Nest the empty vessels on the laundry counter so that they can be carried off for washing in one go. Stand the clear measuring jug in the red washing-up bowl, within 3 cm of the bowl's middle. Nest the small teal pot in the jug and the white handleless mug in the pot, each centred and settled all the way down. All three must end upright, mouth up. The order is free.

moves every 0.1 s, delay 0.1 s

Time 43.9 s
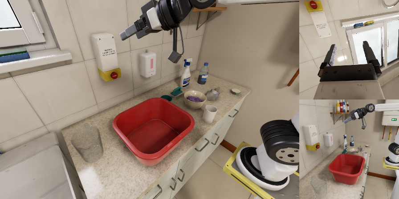C536 R483518352418546535455488411068

hold
R497506500
R493515500500501500494
R487527500500502499500
R482538500500503499500
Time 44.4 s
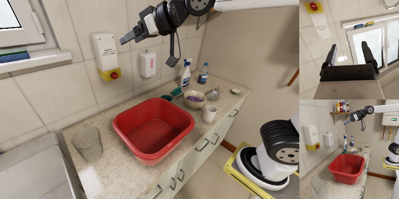C536 R480524352419546536454488412062

R481540501500503499500
R484533500500502499496
R488527500500502499500
R488525500500502499500
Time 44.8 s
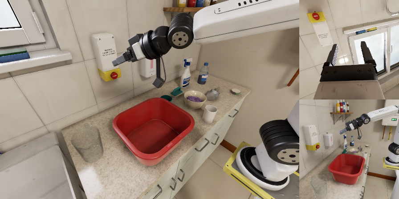C536 R473538353421548539451489414058

R488525501
R488526501500502499496
R488526500
R488525500500502500500
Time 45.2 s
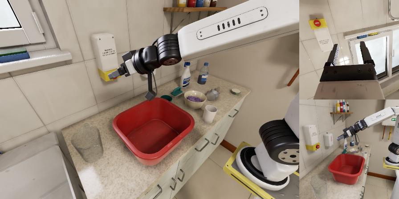C536 R468549353423549541448490415054

R488525500500502500500
R488525500500502499496
R488525500500502499500
R488525501500502500496
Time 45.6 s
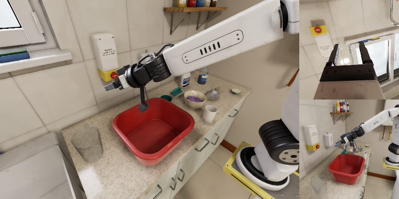C536 R463560353425550543446491416050

R485532501500503500500
R480542501500504499495
R477549501500504498500
R476551501500504498496
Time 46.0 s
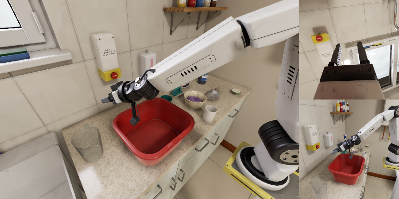C536 R455577353428551547442492419041

R476551501500504499500
R476551500500504499497
R476550500500504499500
R478547501500504499500
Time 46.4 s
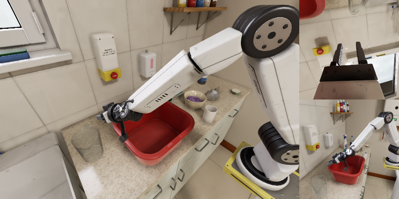C536 R445598354432552551437493423034

R482539500500504499500
R487528500500503499500
R492516500
R497506500500500500497
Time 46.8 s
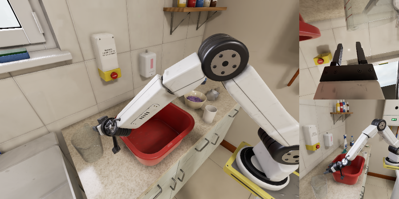C536 R439611354434553554433494426034

R500501500500500500497
hold
hold
R500500500
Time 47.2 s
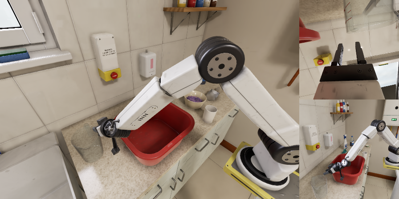C536 R439611354434553554433494426031

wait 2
R497505503
R493511506
R489516509
R487518511
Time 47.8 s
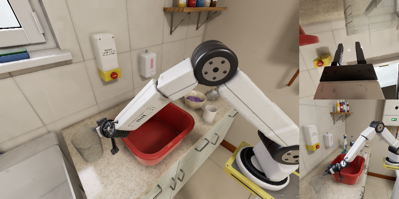C536 R436615356435553554433494426031

R487518511
R488517510
R490514508
R493511507500500500469
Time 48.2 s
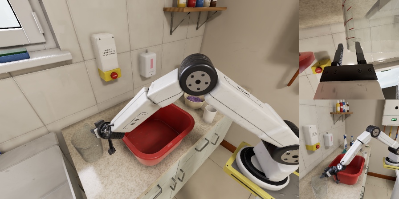C536 R431622360435553554433494426031

R496506504
R498503502
hold
hold
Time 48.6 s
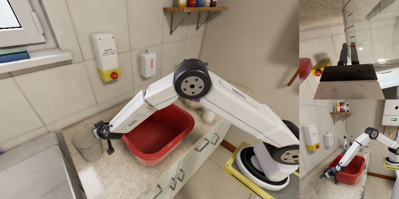C536 R430624361435553554434494426008

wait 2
R501491500
R503480500500501500500
R504464501500502500500
R506454501500503500500
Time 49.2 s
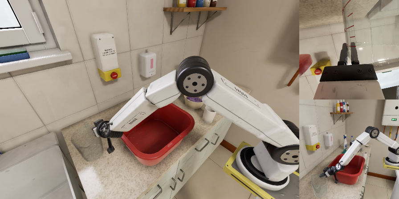C536 R431619361435553555433494426008

R508447502500504501500
R510446502500504501500
R515447504500504500500
R522450505500505500500
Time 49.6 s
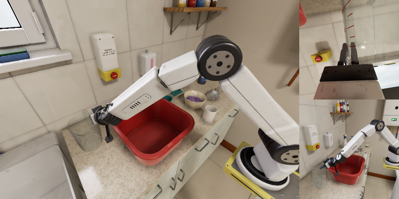C536 R435597362438553558429494430008

R532457507500507500500
R541466509500508501500
R548477511500509501500
R553486511500510500500
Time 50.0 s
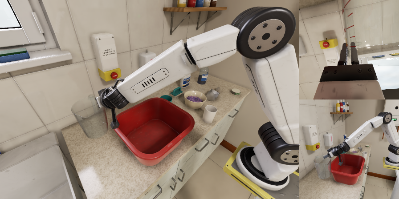C536 R449580365444553564423494437008

R555493511500511500500
R555498512500511500500
R556502512500511500500
R556505512499512500500
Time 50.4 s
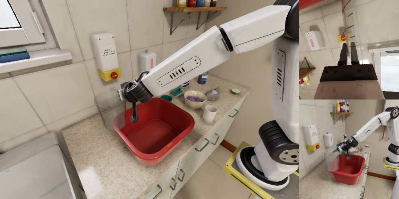C536 R472578370454553572414494449008

R554511511499511500500
R551518511500510500500
R547527509500509500500
R541535508500508500500
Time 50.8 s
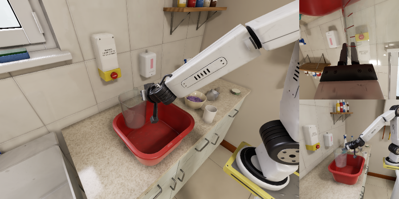C536 R495583375466553578407494463008

R534543507500505500500
R527547505500503500500
R520548503
R516546503
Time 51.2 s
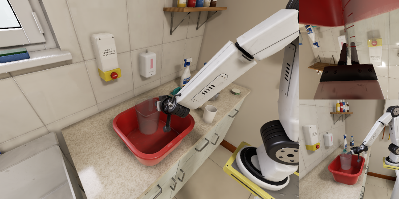C536 R508602377471553580405494469008

R512536502
R508523501
R504511500
R501504500
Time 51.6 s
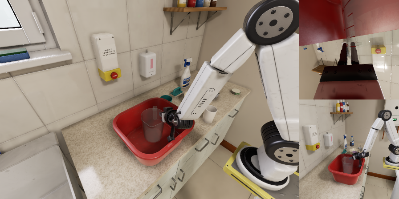C536 R513615378471553580405494470008

hold
hold
R500499500500500501500
hold
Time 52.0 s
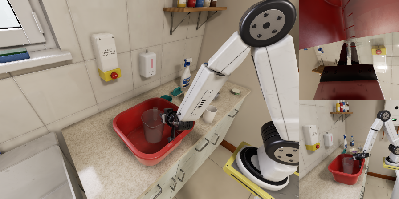C536 R513616378471553580405494470008

hold
R500508500
R500516500
R500519500
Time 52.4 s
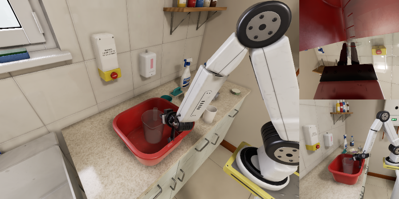C536 R513619378471553580405494470008

R500515500500500500522
R500509499
R500504500
R500501500
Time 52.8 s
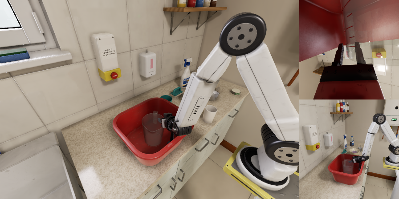C536 R513623378471553580405494470030

hold
hold
hold
hold
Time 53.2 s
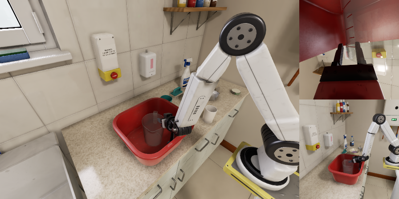C536 R513623378471553580405494470030

R501491498
R502480497499501500500
R503468498496504503500
R505464501491508507504
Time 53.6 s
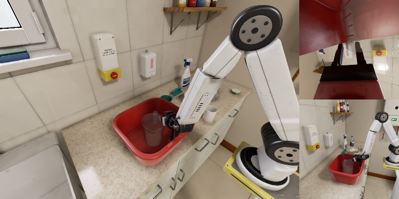C536 R514616377472554579404491472030

R506475509484515513500
R506491518479521516503
R506500523478524518500
R506502523479525518503
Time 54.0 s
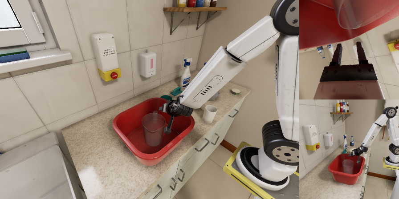C536 R516609383479569569406467504037

R506501520482524515500
R505501518484522513500
R504501516486520511500
R503501514489518509500
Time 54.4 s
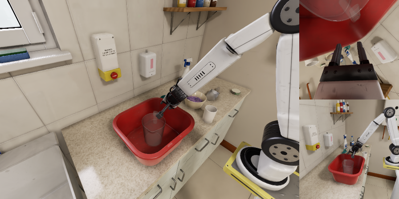C536 R518610391484581557422455543040

R503501512491516508500
R504501512491516507503
R504501512491516507500
R503501512492516507500
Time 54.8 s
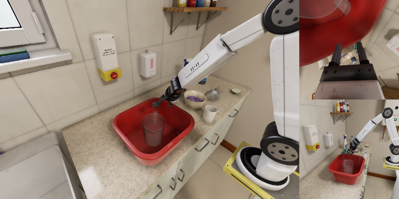C536 R520610397487586549439454565043

R503501512492516507500
R503501512492516507500
R504500514491518507500
R505500519489525509500
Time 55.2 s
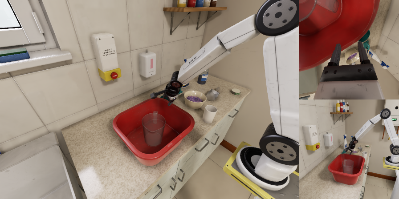C536 R521610402489590541462458582043

R505501523488531510504
R506501526488534511500
R506500527488535511500
R506500527489535510500
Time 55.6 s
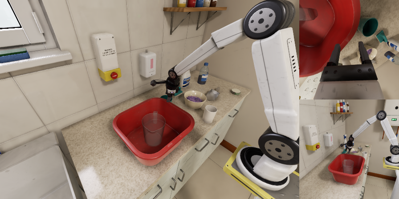C536 R524611413491595529511472595047

R506500527491535509500
R506501529492536508500
R506506531493536508500
R505517535494535508500
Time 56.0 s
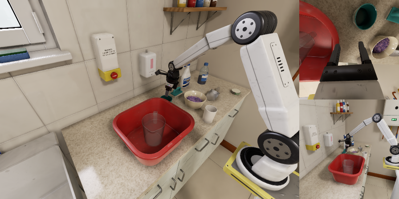C536 R526611425492597521561488579047

R504528537495533507500
R503535537496528506500
R501534531498522505500
R500527522499515503500
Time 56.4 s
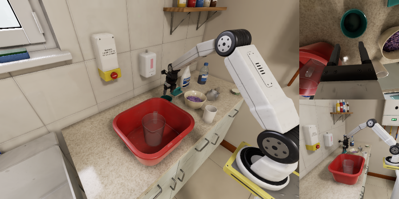C536 R527625440492598519588498548047

R500517514500509502500
R501508507
hold
hold
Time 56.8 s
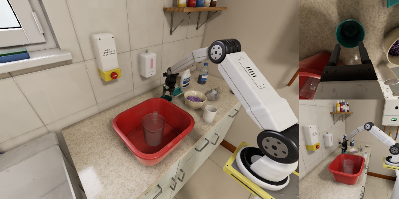C536 R528629444491598519591500540047

hold
R499506503
R498514507
R498521508
R498524507
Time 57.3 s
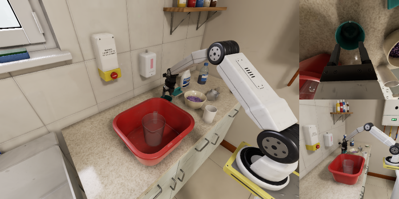C536 R527633445491598519591500541047

R499522505
R500516502
R500508500
R500504500500500500517
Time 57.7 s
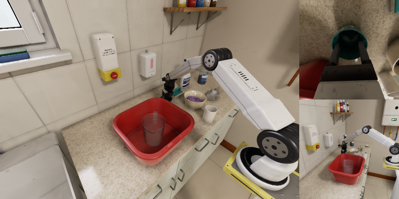C536 R527641447491598519591500541047

R500502500
R500501500
hold
hold
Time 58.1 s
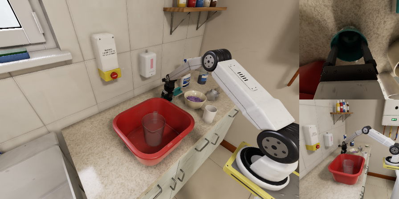C536 R527641447491598519591500541059

hold
hold
R500491499
R500480499
R500463501
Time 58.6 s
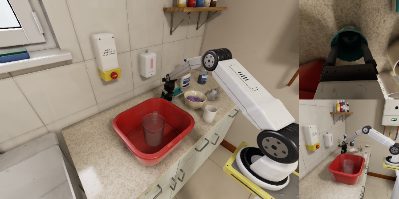C536 R527638447491598519591500541059

R500452501
R499445500
R498444497
R496447488500498500500
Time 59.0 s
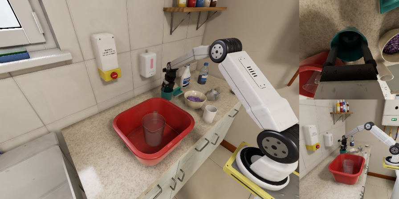C536 R526616446491598519591500541059

R493452477500497500500
R488465463500495500500
R484477454500493500500
R483489448500492500500
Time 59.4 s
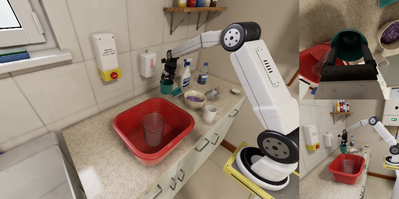C536 R522601432490598519588500547059

R483496447500491500500
R482499446500490500500
R482500446499490500500
R482500446499490500500
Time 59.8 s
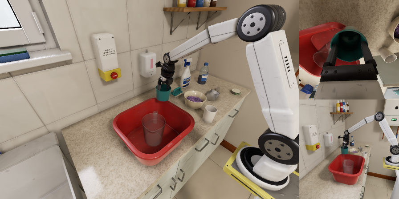C536 R514600410488598517581500559059

R482500446500489500500
R482499446500488500500
R482499446500488500500
R483499448500488500500
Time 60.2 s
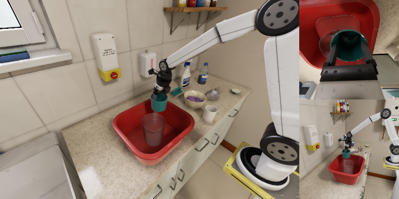C536 R507600387485598515570500571059

R485500452500488500500
R488500463499490500500
R492500475499493500500
R496500488
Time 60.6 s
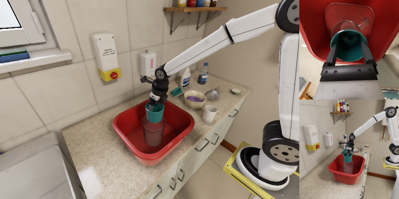C536 R501600371483598512559500581059

R499499496500499500500
hold
hold
hold
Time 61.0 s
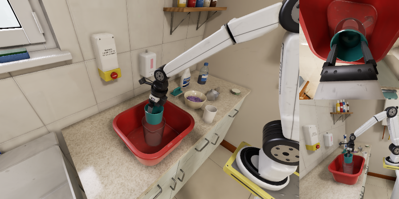C536 R501600369483598512558500581059

R500509501
R500520501
R500532500
R500540500
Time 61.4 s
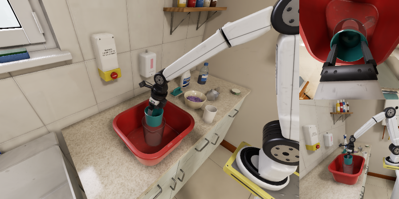C536 R501608370483598512558500581059

R500545500
R500544500
R500541500
R500537500
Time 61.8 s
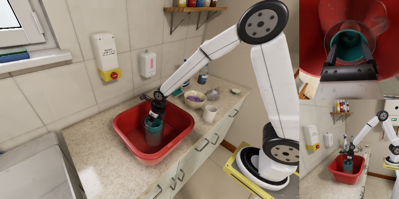C536 R501626370483598512558500581059

R500531500
R500525500
R500518500
R500512500500500500490
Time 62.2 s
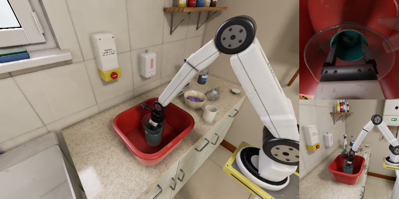C536 R501638370483598512558500581059

R500507500500500500490
R501503500500500500479
hold
hold
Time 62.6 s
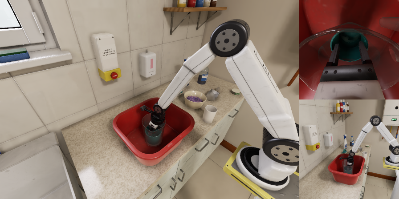C536 R501640370483598512558500581029

R500500500
hold
hold
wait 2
R500491500
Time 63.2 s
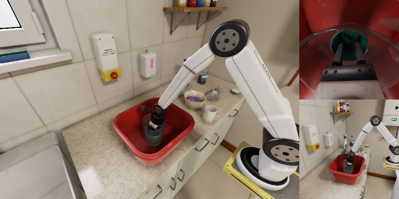C536 R501640370483598512558500581029

R500480500
R500467500
R502457501
R509452503500502500500
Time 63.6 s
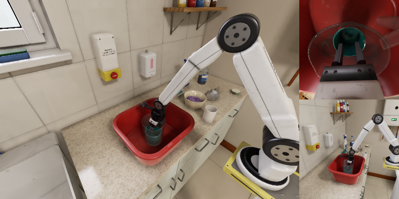C536 R501630370483598512558500581029

R518453506499505499500
R532464511499508499500
R542477515499511499500
R549489517499513499500
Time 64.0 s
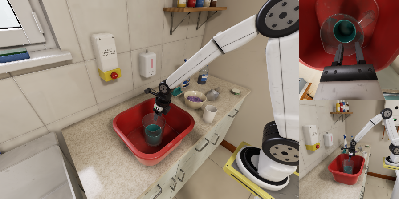C536 R511612373485598513565500576029

R551496518499515498500
R552500518499516498500
R552501518499516499500
R552501518499516499500
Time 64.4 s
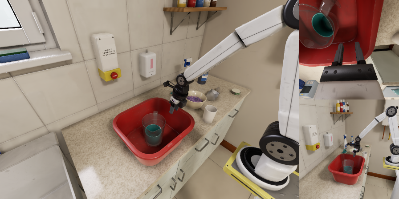C536 R533610381489598514580500560029

R551501518499517499500
R551502519499518499500
R551504520499518499500
R550507520499517499500
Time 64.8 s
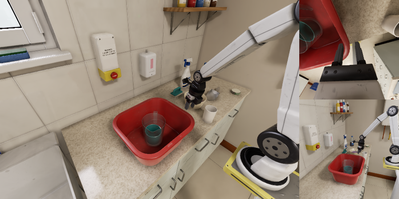C536 R554611388494599514592501538029

R549509521499517499500
R548511523500517499500
R547514524500516499500
R545515523500515500500
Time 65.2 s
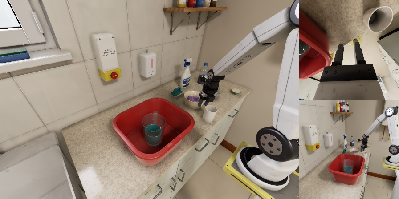C536 R575615397498599514599500514029

R540515521500513500500
R530512516500509499500
R520508511500506499500
R510504505
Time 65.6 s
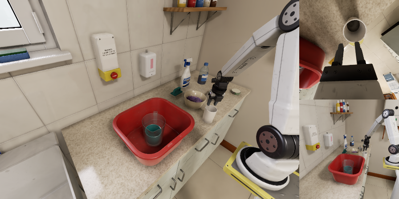C536 R590621405500599514600500498029

R504501502
hold
hold
hold
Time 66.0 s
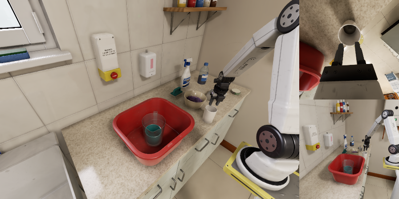C536 R592621406501599514600500496029

R500507502
R501515505
R501521506
R501524505
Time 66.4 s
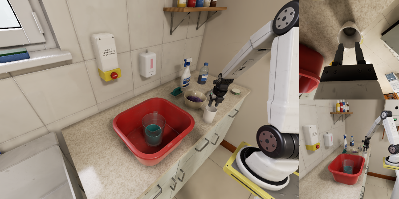C536 R592627408501599514600500496029

R501521503
R500515501
R500508500
R500504500500500500517
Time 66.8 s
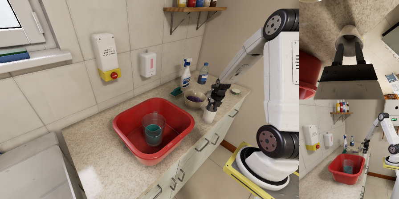C536 R592633408501599514600500496029

hold
R500501500
R500501500
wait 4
R498492499
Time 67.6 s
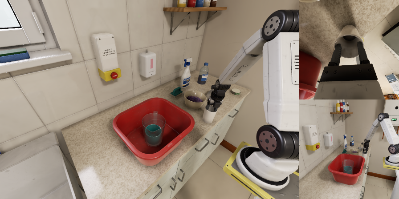C536 R592634408501599514600500496041

R495481498500499500500
R492466498500498500500
R490456496500497500500
R487450494500495500500
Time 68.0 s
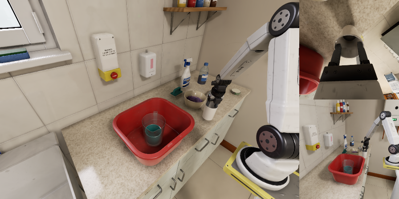C536 R589621407500599514600500499041

R483449492500494500500
R476452490500493500500
R470456488500491500500
R462464485500488500500
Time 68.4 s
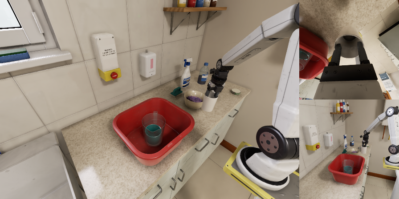C536 R580601403499599514600500509041

R457473482500486501500
R453483480500485501500
R450490479500484500500
R449495478500483500500
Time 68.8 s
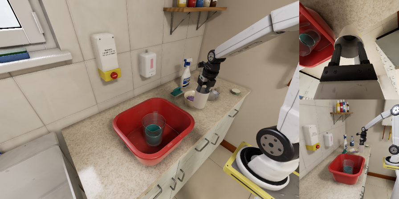C536 R560593395496599513595500531041

R449498478500483500500
R449500478500483500500
R448500478500483500500
R448500478500483501500
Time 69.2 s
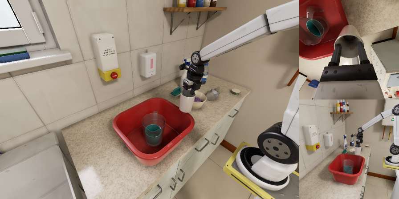C536 R539592386493599512585499553041

R448500478500483501500
R448501479500484500500
R449500479500485500500
R451500479500486501500
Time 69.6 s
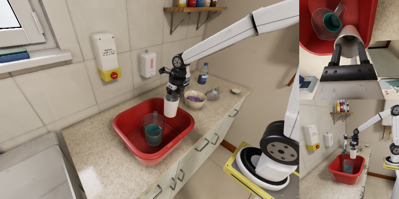C536 R517592376491599510570499571041

R455500481500487501500
R465500485500491500500
R476500490500494500500
R488500495
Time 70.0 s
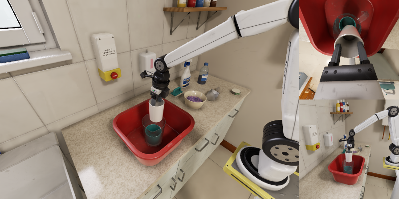C536 R502592370489599509559500581041

hold
hold
hold
R500507501
R500516501
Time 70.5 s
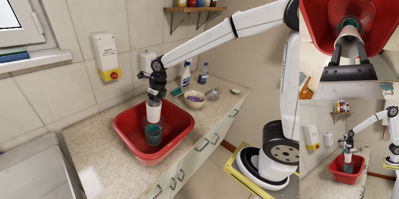C536 R501593369489599508559500581041

R501527500
R501534499
R500538499
R500536500
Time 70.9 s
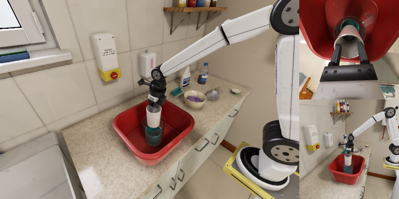C536 R501605370489599508559500581041

R500532500
R500528500
R500527500
R501526500
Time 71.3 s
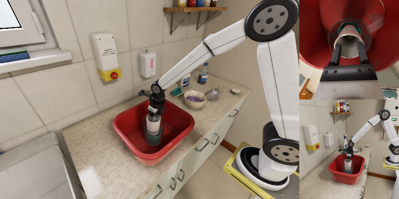C536 R501618370489599508559500581041

R501523500
R500519500
R499514500
R500510500500500500490
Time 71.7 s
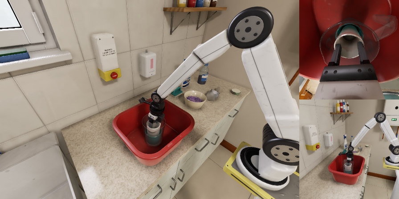C536 R501628370489599508559500581041

R500506500500500500490
hold
R500501500
hold
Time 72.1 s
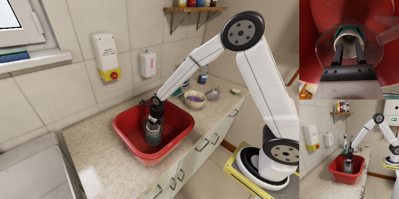C536 R501630370489599508559500581031

hold
R500500500500500500497
hold
hold
R500492500
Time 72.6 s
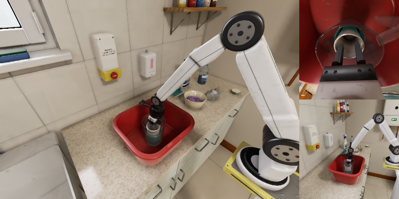C536 R501630370489599508559500581028

R500482500
R500469499
R502460499500500500508
R507455495
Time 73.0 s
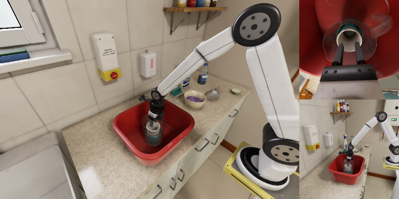C536 R501619369489599509559500581032

R513454491500500500519
R521458485
R528464480500500500512
R530470479
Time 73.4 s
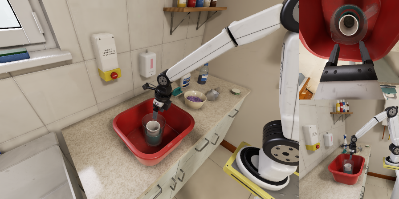C536 R510601363488599509559500581063

R528474480499500499505
R521480485
R514486490500500500500
R507493495
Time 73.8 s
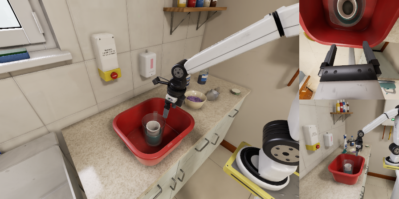C536 R519592357489599508559500581068

hold
hold
hold
hold
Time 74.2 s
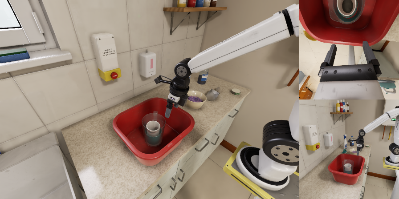C536 R520591356489599508559500581068

hold
hold
hold
hold
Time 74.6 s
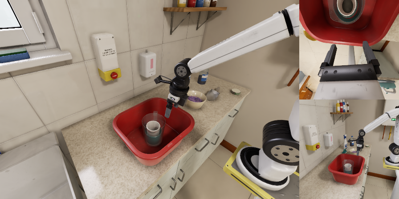C536 R519591356489599508559500581068

hold
hold
hold
hold
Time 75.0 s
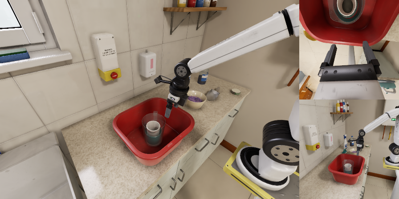C536 R519591356489599508559500581068

done
